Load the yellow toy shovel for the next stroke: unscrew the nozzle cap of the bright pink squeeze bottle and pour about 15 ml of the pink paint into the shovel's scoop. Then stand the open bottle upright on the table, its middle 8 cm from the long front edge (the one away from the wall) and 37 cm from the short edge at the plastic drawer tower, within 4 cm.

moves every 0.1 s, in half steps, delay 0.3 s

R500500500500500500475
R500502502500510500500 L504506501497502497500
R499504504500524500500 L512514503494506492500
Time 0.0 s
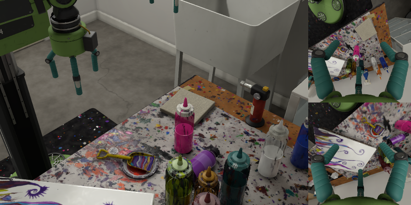C540 R452624423500600500570500571102e387578400 L512612505500600500570500571102e474559563

R500506510500548500500 L523530505488514483500
R501510515500570500500 L533544510483520476500
R502512519500586500500 L540560511481528467500
R501514521500592500500 L548572513479534456500
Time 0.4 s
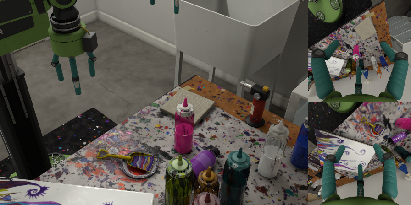C540 R452625424500600500578500563077e387578401 L514614505504600497572499569102e474561566

R500512516500584500500 L543572510482536455500
R499510512500568500500 L532562505487530460500
R500508510500554500500 L522548501493524470500e503600540
R498506508500546500500 L519542498496522472500e498574528
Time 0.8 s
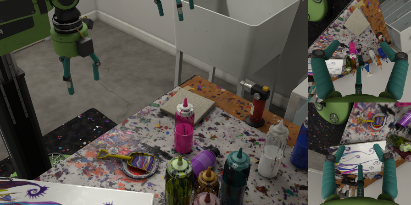C540 R452627427500600500598500517077e388577401 L521625507524596483582489556102e474575578

R500508508500548500500 L517544496497524470500e484530527
R499510512500562500500 L519558496499530461500e469482528
R500512516500578500500 L521572497501536453500
R498512518500590500500e502482511 L517584496504542448500
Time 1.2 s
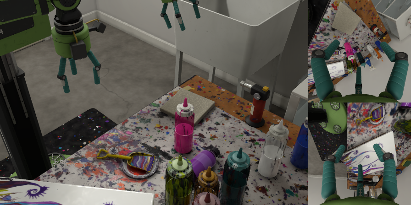C540 R452628428500600500599500487077e388576402 L525633507537589475586476544102e474589584

R500512518500594500500 L511586488506544446500
R500514518500596500500 L503586480508546446500
R502514519500596500500 L497584470511546445500
R500514518500596500500 L492582463511546445500
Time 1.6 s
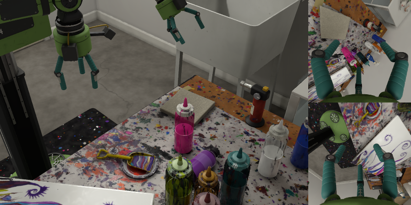C540 R452631432500600500578500437077e388574403 L529647506557574465582447521102e470585588

R500514518500594500500 L488580456513544445500
R500514518500594500500 L483576449513544443500
R500514518500594500500 L479572442513542442500
R500514518500596500500e504478517 L474568436512542441500
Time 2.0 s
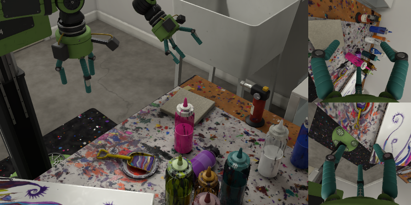C540 R452633434500600500539500408077e389571405 L528659501566560454567426500102e472594587

R500514518500596500500 L469564431512542441500
R500512518500596500500 L465562428512540441500
R500514518500596498500 L460558423512540439500
R500514518500596500500 L457554418510538439500
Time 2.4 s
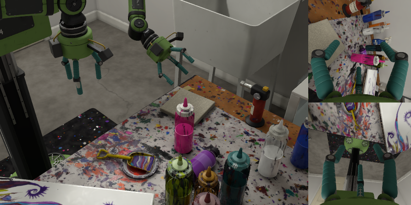C540 R452635437500600500485500401077e390568408 L524671490570541441537409481102e476611583

R500514518500594500500 L453548419508536438500
R500512518500594500500 L454542424507532442500
R500514518500594500500 L458534433504526448500
R498514518500596500500 L462526442502522455500
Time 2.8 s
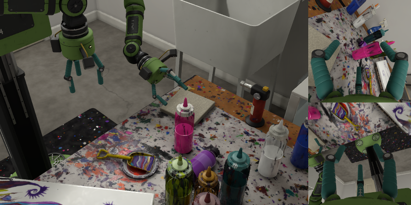C540 R452638441500600500435500424077e391565411 L517681477566521428498405470102e475629576

R500512516500592500500 L468520452502518464500
R499510514500578500500 L476514462500514473500
R500508510500558500500 L483510474500510482500
R501506506500534500500 L491506486500506490500
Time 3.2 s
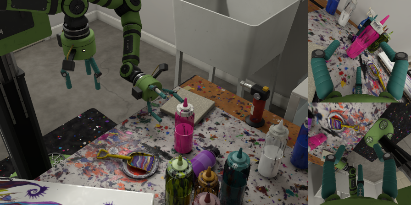C540 R452640444500600500405500469077e392562415 L511686467559505419467410471102e473642569

hold
L498500498500500498500
hold
hold
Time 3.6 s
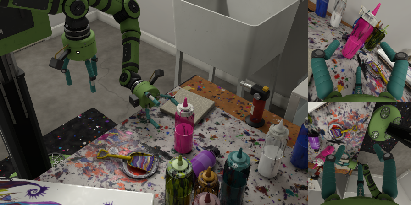C540 R452641445500600500400500495077e393561417 L508687463556500417458413472102e472645566

L507502489
L514504475
L527506453
R500500500 L535506438
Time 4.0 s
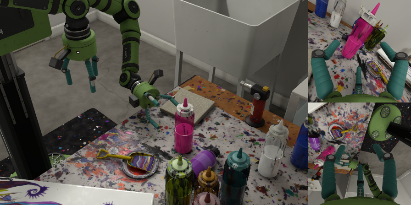C540 R452641445500600500400500495077e393561417 L508687463556500417458414472102e472645566

L541506429
L543504428
L541502436
L537500445
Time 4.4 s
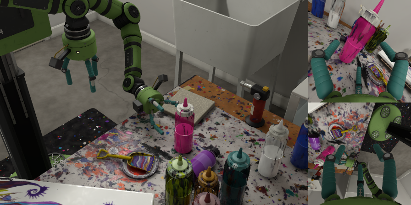C540 R452641445500600500400500495077e393561417 L515689452556499417458414472102e473649558

L528500459
L519500470
L512500482
hold
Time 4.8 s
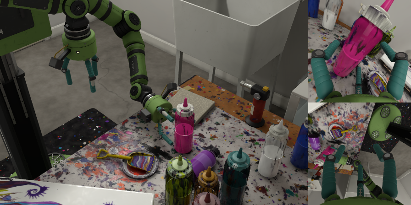C540 R452641445500600500400500495077e393561417 L521689443556500417458414472102e473652549

hold
hold
L500500500500500500460
L500500500500500500460
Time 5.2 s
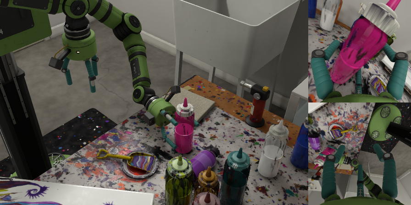C540 R452641445500600500400500495077e393561417 L522689442556500417458414472102e474652547

L500500500500500500460
L500500500500500500460
L498500500500500500490
L500500500500500502490
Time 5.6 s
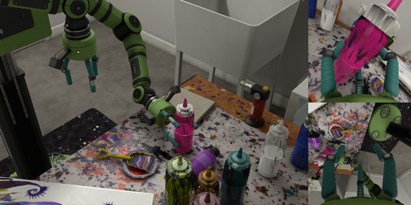C540 R452641445500600500400500495077e393561417 L522689442556500417458414472080e474652547

L500500500500500502490
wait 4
L498486500
L498470500
L500450500
L502444500
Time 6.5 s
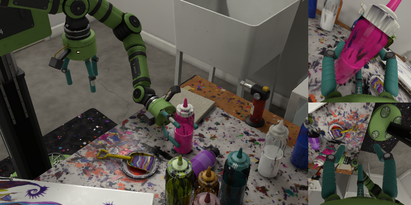C540 R452641445500600500400500495077e393561417 L522688442556500417459413472080e474652547

L500456500
hold
hold
hold
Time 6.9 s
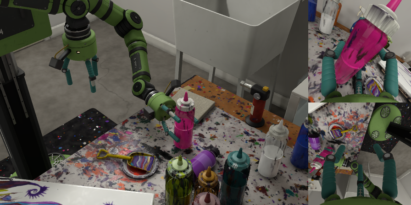C540 R452641445500600500400500495077e393561417 L522681442556500417459413472080e475650550

L500498500500500498500
hold
hold
hold
Re500518484
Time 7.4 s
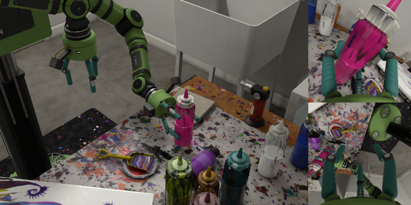C540 R452641445500600500400500495077e393561417 L522680442556500417458414472080e475649550

Re502534472
Re503550462
R502500500500502500500e505546468 L493498503e504494501
R507500506500508500500e507530485 L484498507
R514500511500518500500 L469498511500498500500
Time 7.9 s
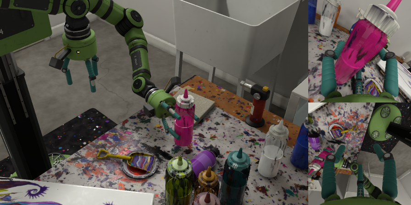C540 R452641445500600500400500495077e393565413 L522680442556500417458413472080e475649550

R520502519500528500500 L451498515
R526502522500534500500 L436500520500496500500
R530502523500536500500 L430500521500496500500
R531502524500538500500 L428498520500496500500
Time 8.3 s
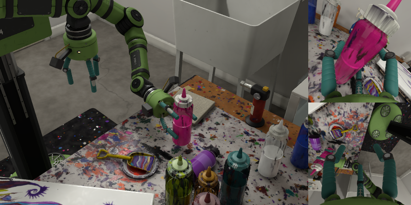C540 R454641446500600500400500501077e395569413 L519680443556500417459414472080e475649552

R532502522500538500500 L430498521500496500500
R531502524500540498500 L430498521500496500500
R531502524500538498500 L429500523498496500500
R531502524498538498500 L429498523498496500500
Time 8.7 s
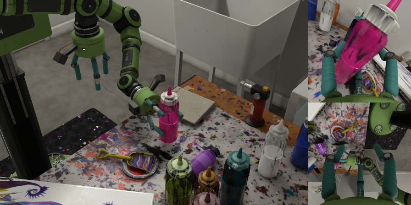C540 R459641450499600500403499525077e399569418 L506680447559501419460413470080e472651557

R531502524498538500500 L428498520498496500500
R531502524500540500500 L430498521500496498500
R533502524500540500500 L428500520500496498500e480516508
R531504524500538500500 L430500521500496500500e478516507
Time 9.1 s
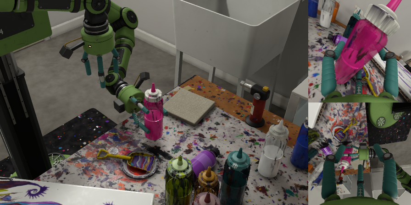C540 R464642454500600500410500543077e404570424 L495680450560500420460413470080e468653560

R531504524500538500500 L428498520500496500500e476518507
R530502521500536498500 L434498520500496500500e474518506
R525502518500530498500 L445498516500496500500
R518500512500520498500 L462498512
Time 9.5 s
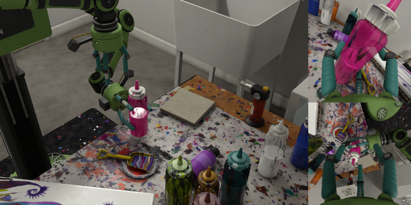C540 R470642458499600500424500565077e408572430 L482680454563500422461413468080e465656561

R508500508500512500500 L478500505
hold
hold
R500500500
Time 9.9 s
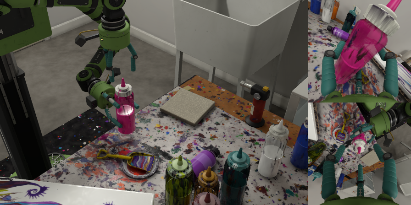C540 R474643461500600500433500575077e410573434 L475680456564500423462413468080e461658562

hold
R500502500
R500512500500498500500
R500528502500496500500
R500548502500494500500
R498566502500494500500
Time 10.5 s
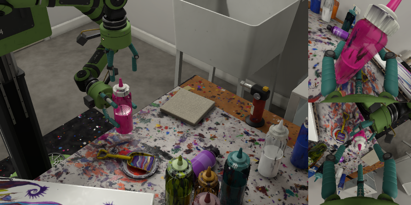C540 R474643461500600500435500576077e410574435 L474680456564500423462413468080e461658562

R498570500500494500500
R500564500
R500550500500496498500
R498538502
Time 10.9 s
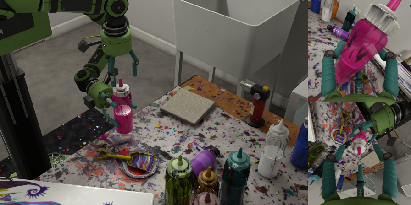C540 R474651461499600500432500574077e412578434 L474680456564500423462413468080e461658562

R498522502
R498512500498498500500
hold
hold
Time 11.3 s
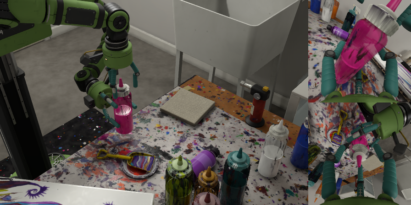C540 R474660461500600500431500572077e413581434 L474680456564500423462413468080e461658562

R500498500500500500500
hold
hold
hold
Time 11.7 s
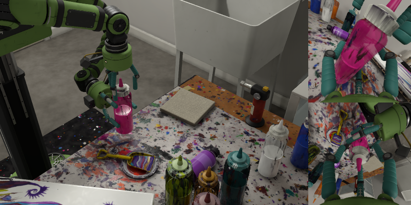C540 R474660461500600500430500572077e413582434 L474680456564500423462413468080e461658562

hold
R500498500
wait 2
R500500500500500500460
R500500500500500500460
R500500500500500500460
R500500502500500500460
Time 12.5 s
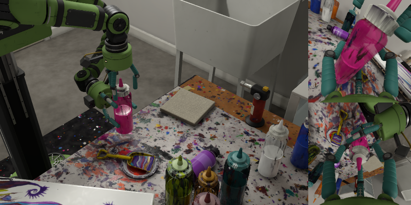C540 R474660461500600500430500572076e413582434 L474680456564500423462413468080e461658562

R498500500500500500460
R498500500500500500490
R498500500500500500490
R498500500500500500490
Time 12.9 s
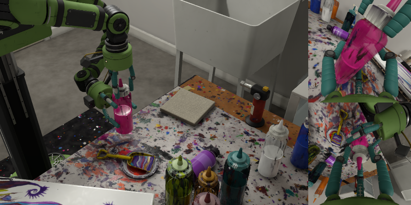C540 R474660461500600500430500572049e413582434 L474680456564500423461414468080e461658562

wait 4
R500502500500486502500 L500498500500502500500
R500500500500470502500 L500498502500504500500
R498500500500446502500 L498498502500510500500
R498500500500424500500 L496498501500518500500
R498500500500400500500 L496498501500522500500
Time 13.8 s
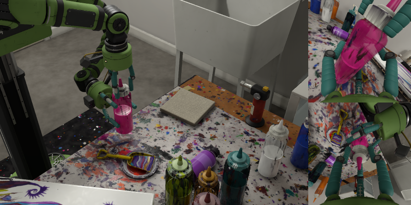C540 R474660461500600500427500568049e413582434 L474680456564500424462414467080e461658562

R498500500500382500500 L496498499498526500500
R500500500500372500500 L496498501500526500500
R500500500498368500500 L496498501500526500500
R500500502500368500500 L496498501500526500500
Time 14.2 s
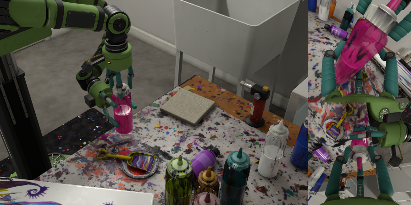C540 R474660461500600500405500533049e413584432 L474680456558500418459414471080e464654565

R498500500498368500500 L496498501500526500500
R500500500500368500500 L496498501500524500500
R500502500500368500500 L496500501502524500500
R500500500498368500500 L496500501502524500500
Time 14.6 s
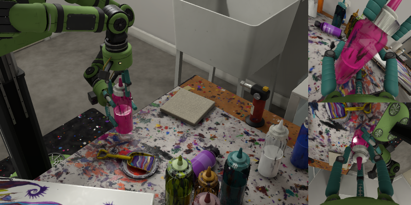C540 R474659461500600500413500450049e413587430 L473680456543500410455413479080e468649567

R500500502498368500500 L498498502502524500500
R500500502498368500500 L498498502500524500500
R500500502500368500500 L498498502502524500500
R500500500500368500500 L498500502502524500500
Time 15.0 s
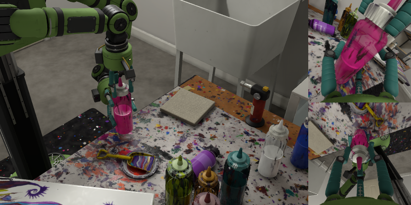C540 R474659461500600501463500407049e413590429 L472680456532500405452414484080e471645569

R500500500500368500500 L498500502502524500500
R500500500500368498500 L498498502502526500500
R498500502500368500500 L495498503502526502500
R498500502500368500500 L497498503502524502500
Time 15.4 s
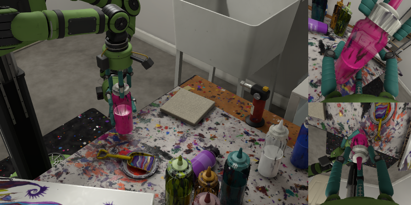C540 R474659461499600500546500411049e413592428 L472680457517500401450414492080e473641570

R498500502500368500500 L498498502500524502500
R500500500500368498500 L498498502500524502500
R500500500500368500500 L498498502500524502500
R500500500502368500500 L498498502502524502500
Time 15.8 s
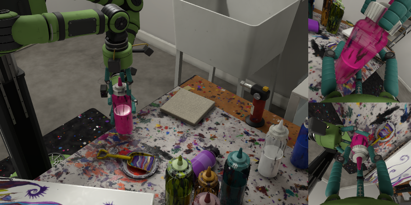C540 R474659461499600500591500459049e413594428 L471680457504500400449414498080e476637569

R500500500502368500500 L497500503500524502500
R500500500502368500500 L497500503500524502500
R500500500500368500500 L497500503500524502500
R498500500502368500500 L497500503500524502500
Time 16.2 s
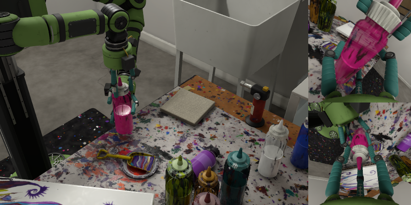C540 R474659461500600500591501542049e413595427 L470680458488501401450414505080e479634567

R498500500502370500500 L497502503500524502500
R498498500502376500500 L498502502500524500500
R500498500500388500500 L498502502498522500500
R500498500500408500500 L500502502498518500500
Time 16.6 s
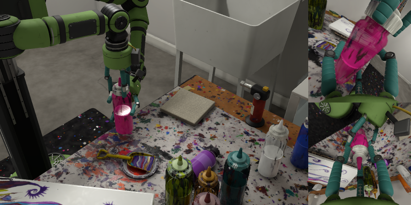C540 R474659461500600500546500589049e413597427 L470680458476501403451414511080e482632564

R500500500500430500500 L500500502500512500500
R500500502500458500500
hold
R500498500500494500500
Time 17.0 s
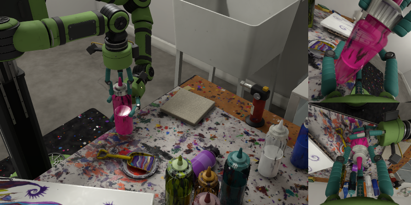C540 R474659461500600500485500599049e413597427 L470681458464500407453414518080e483631561

hold
R500500500
hold
hold
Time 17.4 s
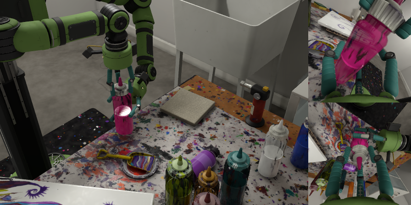C540 R474659461500600500472500596049e413598427 L470681458463501407453414518080e483631560

hold
R498502502
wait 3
R500482502
R500462502
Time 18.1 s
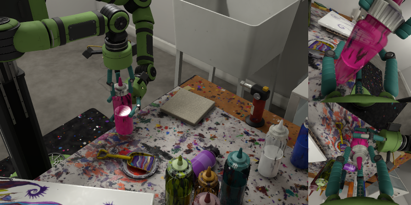C540 R474659461500600500472500596049e413598427 L470681458463500407453414518080e483631561

R500440502
R498434502
R498450500 L498500502500502500500
hold
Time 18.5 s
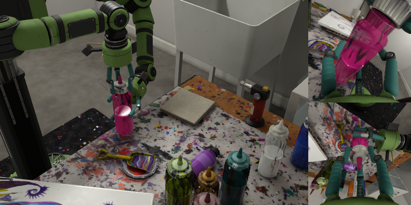C540 R474653461500600500472500596049e413595427 L470681458463501407453414518080e483631561

hold
hold
hold
R485500484 L505498497
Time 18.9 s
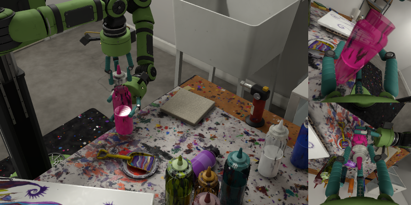C540 R474648461500600500472500596049e412592427 L470681459462501407453413518080e484631560

R469498466500502500500 L513498495
R447498436500506500500e456486424 L521498490500498498500
R431498416500508500500 L525500487501498496500e507494485
R417502405500510500500 L525502487502496490500e509490488
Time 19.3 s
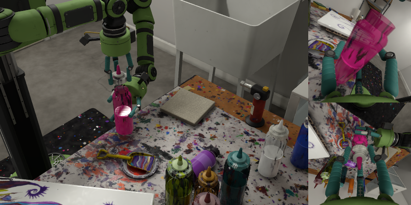C540 R472648459500600500472500596049e411592424 L471681458462500407454413519080e484631560

R413504404502508502500 L525502489504494484500e510484492
R413510404500508502500 L525502491506492481500
R417520407500508502500 L524502493506490481500
R425548417500510502500 L524502493506490481500
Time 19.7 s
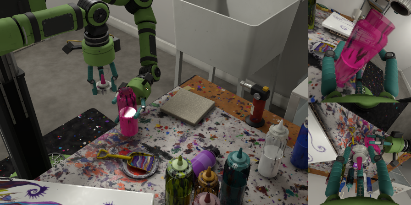C540 R460648445501600500477500597049e400590408 L475681456464503407449415517080e485630558

R436574430500510502500 L523502491507492479500
R454600448500510502500 L523504489507492479500
R469614464500508500500 L523504489507492479500
R479624477500508500500 L523504491504492481500
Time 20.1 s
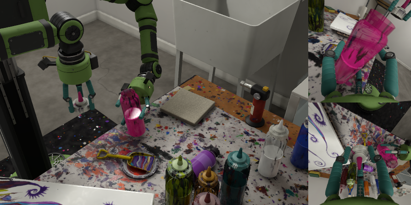C540 R447655430500600500482500598049e386593396 L479682455470510405439421511080e485628559

R483628484500508500500 L523504491504490481500
R487628487500508500500 L521504490507490479500
R489626487500508500500 L521506488507492479500e502494500
R490616490500508498500 L521506488507492479500e503494497
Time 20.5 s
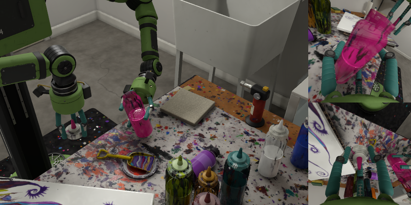C540 R442675425500600500487500599049e382604392 L483683453476517404430428505080e486627559

R492606492 L521508488506492481500
R495588495500504498500 L520506486507492479500
R497574497 L519506488507492479500
R498556500 L517506489504492481500
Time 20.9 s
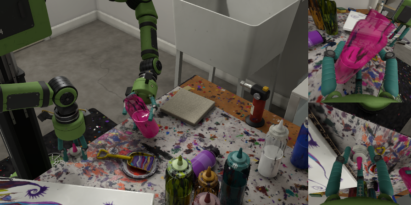C540 R441697423500600500491500600049e382615393 L487684451484524404421438498080e486626559

R498542500498500500500 L514506491504492484500
R500528500 L510504494503494488500
R500516500 L510502494504496491500
R500508500
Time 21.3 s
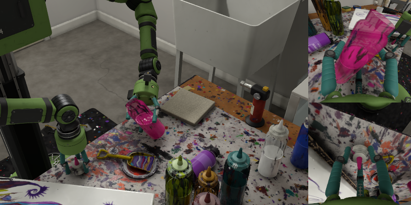C540 R440706423500600500492500600049e382621395 L490685449491528404416447492080e485628559

hold
hold
hold
hold
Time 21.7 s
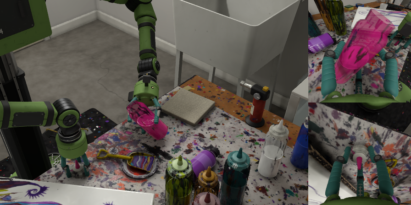C540 R440708422500600500492500600049e382622396 L490686448493530405414450490080e485628559

hold
R500500502500500500530
hold
hold
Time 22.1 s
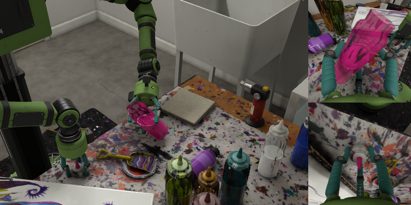C540 R440708423500600500492500600049e382622396 L491686448493530405414450490080e485628559

hold
hold
hold
hold
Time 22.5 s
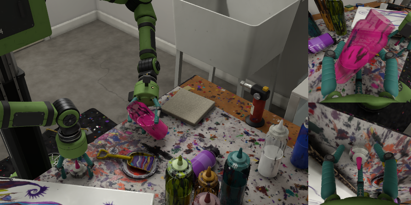C540 R440708423500600500492500600079e382622396 L490686448493530405414450490080e485628559

hold
R500498498
hold
hold
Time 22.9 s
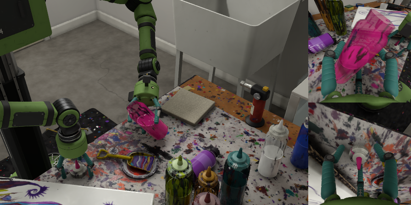C540 R440708423500600500492500600079e382622396 L490686448493530405414450490080e485628559

hold
hold
hold
R500496500
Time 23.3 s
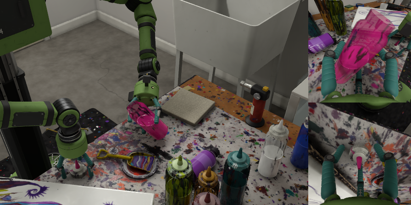C540 R440708422500600500492500600079e382622396 L491686448493530405414450490080e485628559

R500482500 L502500498501498496500
R500460500 L505502495502496492500
R500430500 L510506490503494486500
R502406502 L515508487504492481500
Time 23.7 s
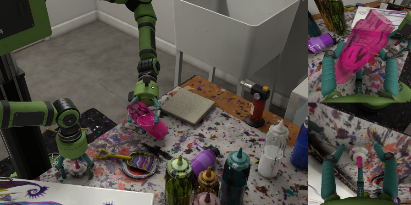C540 R440707422500600500492500600079e382621396 L491686448494530405414450490080e485628559

R516396510 L520510484507490477500
R533402516e527444506 L523512481509490471500
R550426524 L523516479509488469500
R557452528 L523518479509488469500
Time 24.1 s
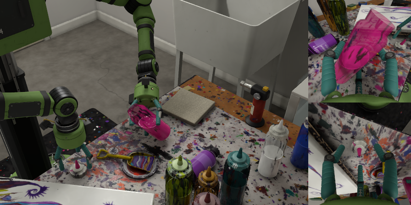C540 R441694423501600500492501600079e382614393 L493687446500533405410459485080e483632559

R553476527 L525518479509486469500
R545488521 L525518479509484469500e437588488
R526496512 L523518479510484467500e431590478
L523520479512484468500e427586471
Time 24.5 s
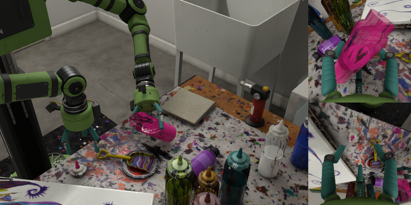C540 R450684427500600500492500600079e389609397 L497690442512537408406476478080e476644559

L521516480509486471500e433572468
R500500500 L516514483508488475500e442558468
L511510486506492481500e453544473
L508508492505494487500e464532477
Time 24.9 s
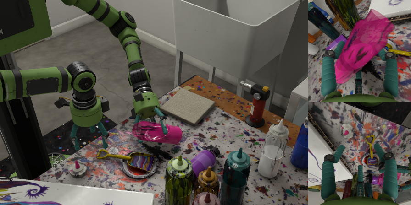C540 R453683429500600500492500600079e392609400 L501694438528538412405496468080e466658555

hold
L502502498501498496500
hold
hold
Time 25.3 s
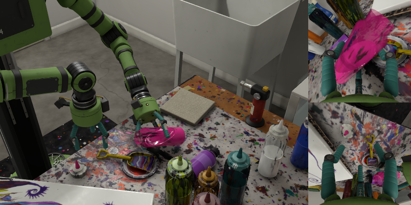C540 R453683428500600500492500600079e392609400 L503695437534539414406503465080e459664551

hold
hold
L498498500
L498496500
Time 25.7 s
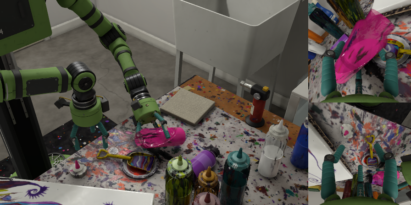C540 R453683428500600500492500600079e392609400 L503695437534538414407504465080e459664551

hold
hold
hold
hold
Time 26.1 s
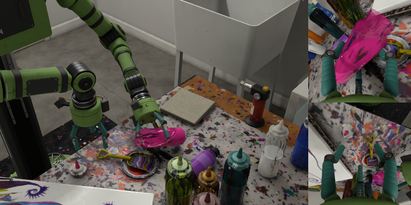C540 R453683428500600500492500600079e392609400 L502695437534538414407504465080e458664551

hold
hold
hold
hold
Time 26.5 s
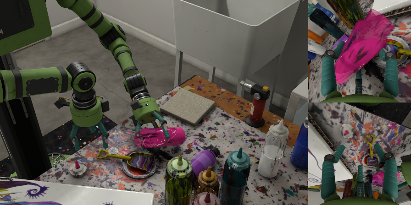C540 R453683428500600500492500600079e392609400 L502695437534538414407504465080e458664551

L502502500504500491500
L502506500510500484500e478516489
L504508501516500477500e467524484
L503508503516500475500e461526481
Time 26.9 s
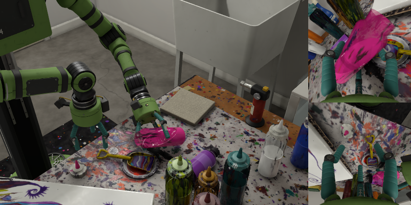C540 R453683428500600500492500600079e392609400 L503695437535538415407506465080e458664551

L503508503516500473500e461526481
L503508503516500475500e454526477
L502502500513500478500e454526477
L502496500510500484500e458522478
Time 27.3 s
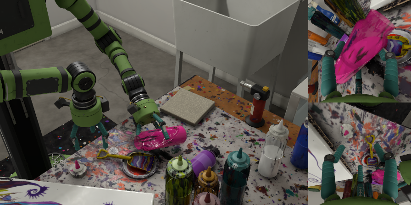C540 R453683428500600500492500600079e392609400 L503697437540541418408521466080e453668548

L500496502
hold
hold
hold
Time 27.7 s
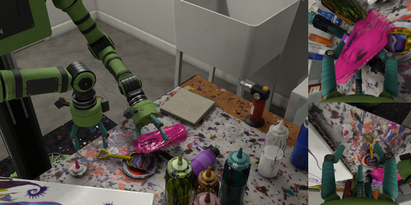C540 R453683428500600500492500600079e392609400 L504697437544542420411532468080e446672545

hold
hold
hold
hold
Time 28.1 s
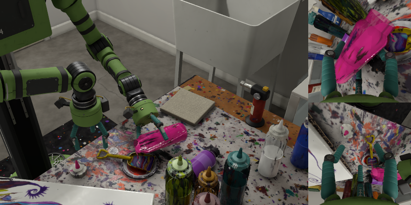C540 R453683429500600500492500600079e392609400 L504697437544542420411532468080e446672545

hold
L500498500
hold
hold
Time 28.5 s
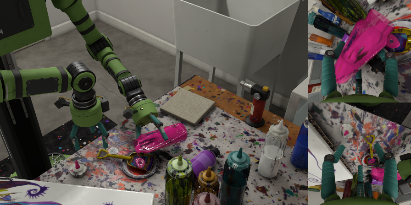C540 R453683428500600500492500600079e392609400 L504697437544542420411532468080e446672545

hold
hold
hold
hold
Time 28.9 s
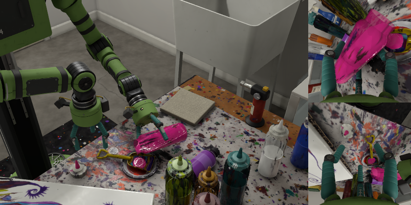C540 R453683428500600500492500600079e392609400 L504697437544542420411532468080e446672545

hold
hold
hold
hold
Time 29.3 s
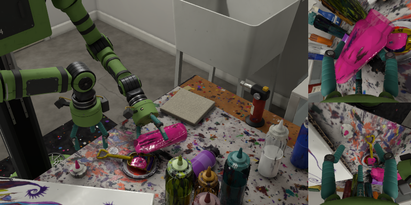C540 R453683428500600500492500600079e392609400 L504697437544542420411532468080e446672545

hold
hold
hold
hold
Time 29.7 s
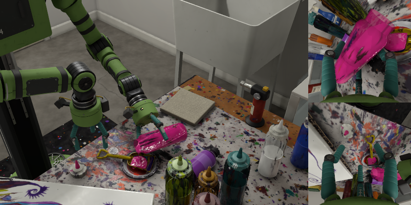C540 R453683428500600500492500600079e392609400 L504697437544542420411532468080e446672545

hold
hold
hold
hold
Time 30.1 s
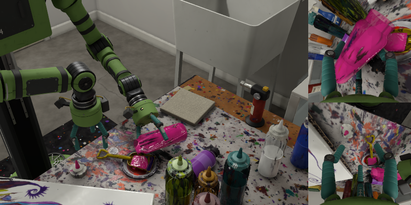C540 R453683428500600500492500600079e392609400 L504697437544542420411532468080e446672545

hold
L498498500493500511500e496500499
L496496499484500523500
L495492497478500532500
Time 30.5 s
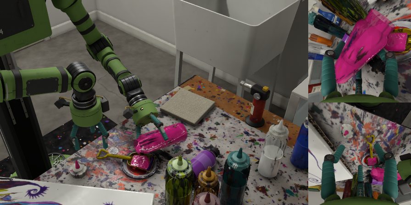C540 R453683428500600500492500600079e392609400 L504697437544542420411532468080e446672545

L493486496477500536500
L493480496477500536500
L490478498477500538500
L489476512475498537500
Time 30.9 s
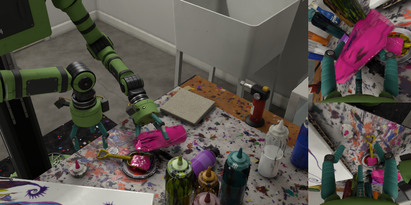C540 R453683428500600500492500600079e392609400 L503696437538540416407515465080e447671546

L485474527475498537500
L484474543475498537500
L483470547473498539500e516474565
L483470547473498539500e524466567
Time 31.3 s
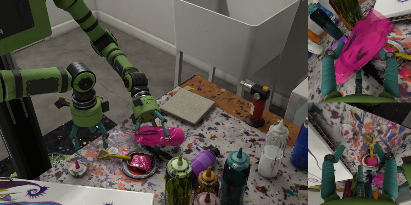C540 R453683428500600500492500600079e392609400 L501692439529534411408486464080e450669550

L483472547473498539500e528458566
L485476548473498539500e515464561
L485478548473498539500e483486545
L485480548473498539500e448512529
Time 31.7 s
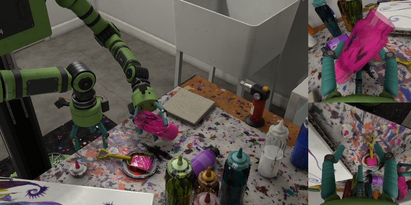C540 R453683429500600500492500600079e392609400 L498688446524527407413463467080e454663561

L484478550473498539500e426526518
L482480551473498539500
L484484552473498539500
L484490552473498539500
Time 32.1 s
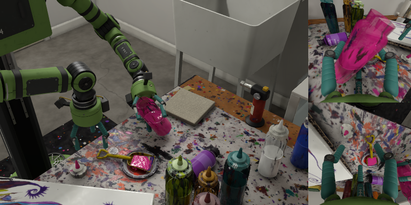C540 R453683429500600500492500600079e392609400 L495684455519516403427437475080e448663568

L484496552473498539500
L484506550476498533500
L485516546482498525500
L488526532
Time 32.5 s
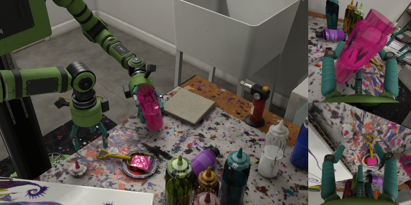C540 R453683429500600500492500600079e392609400 L493682464518505402444419486080e436666570

L494532519
L497528505498500502500
L500520502
hold
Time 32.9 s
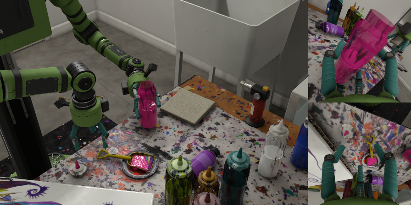C540 R453683429500600500492500600079e392609400 L491686469519500402450414490080e429668569

hold
hold
hold
hold
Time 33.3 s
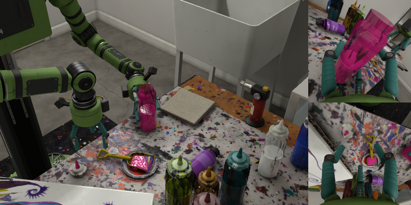C540 R453683428500600500492500600079e392609400 L491688469519500402451413491080e428669568

L500502500
hold
hold
hold
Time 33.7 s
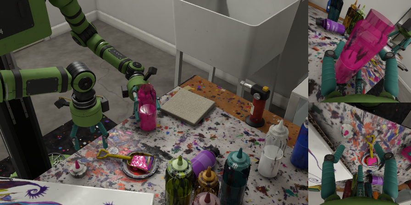C540 R453683428500600500492500600079e392609400 L491689469519500402451414491080e428669568

L500500500
hold
hold
hold
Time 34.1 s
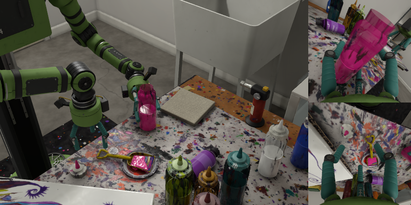C540 R453683429500600500492500600079e392609400 L491689469519500402451414491080e428669568

hold
L500500500500500500522
hold
hold
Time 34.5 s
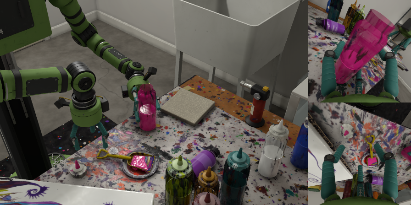C540 R453683429500600500492500600079e392609400 L491689469519500402451414491080e428669568

hold
hold
hold
hold
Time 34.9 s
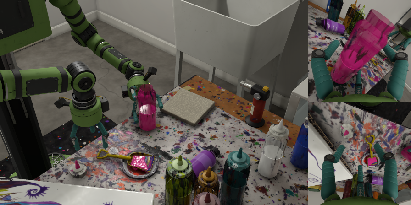C540 R453683429500600500492500600079e392609400 L491689469519500402451414491102e428669568

hold
L498502518
L493502537
L487500565
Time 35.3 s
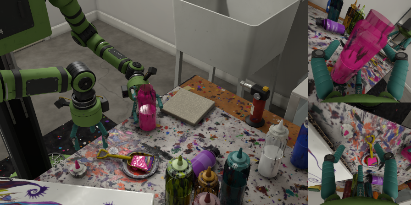C540 R453683429500600500492500600079e392609400 L491689469519500402451414491102e428669568

L481494584
L480482594
L483472593
L486466577
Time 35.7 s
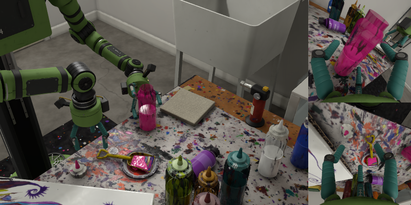C540 R453683428500600500492500600079e392609400 L489689478519500402451414490102e424667573

L490470559
L494480536
L498490516
hold
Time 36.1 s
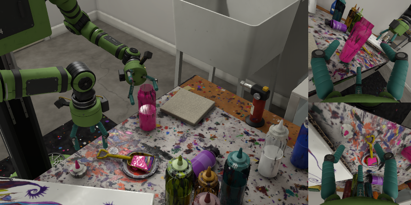C540 R453683429500600500492500600079e392609400 L486684492519500402451414490102e419661582

hold
hold
hold
hold
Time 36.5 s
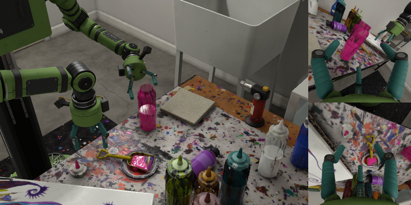C540 R453683429500600500492500600079e392609400 L486683494519500402451414491102e418660583

hold
hold
hold
hold
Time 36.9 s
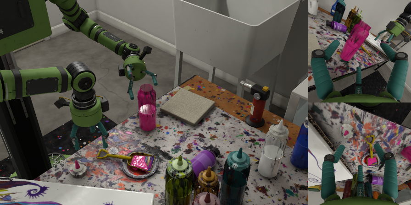C540 R453683429500600500492500600079e392609400 L486683494519500402451414491102e418660583

hold
hold
hold
hold
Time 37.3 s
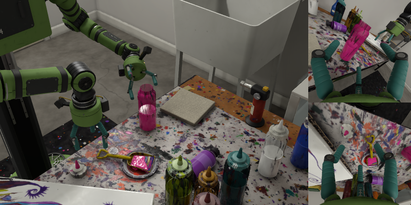C540 R453683429500600500492500600079e392609400 L486683494519500402451414491102e418660583

hold
hold
hold
hold
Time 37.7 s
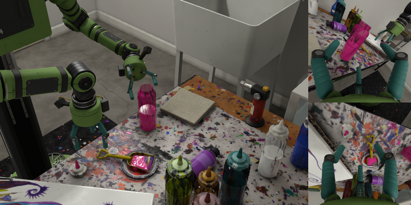C540 R453683429500600500492500600079e392609400 L486683494519500402451414491102e418660583

hold
hold
hold
hold
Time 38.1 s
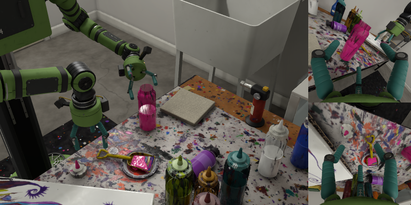C540 R453683429500600500492500600079e392609400 L486683494519500402451414491102e418660583

done
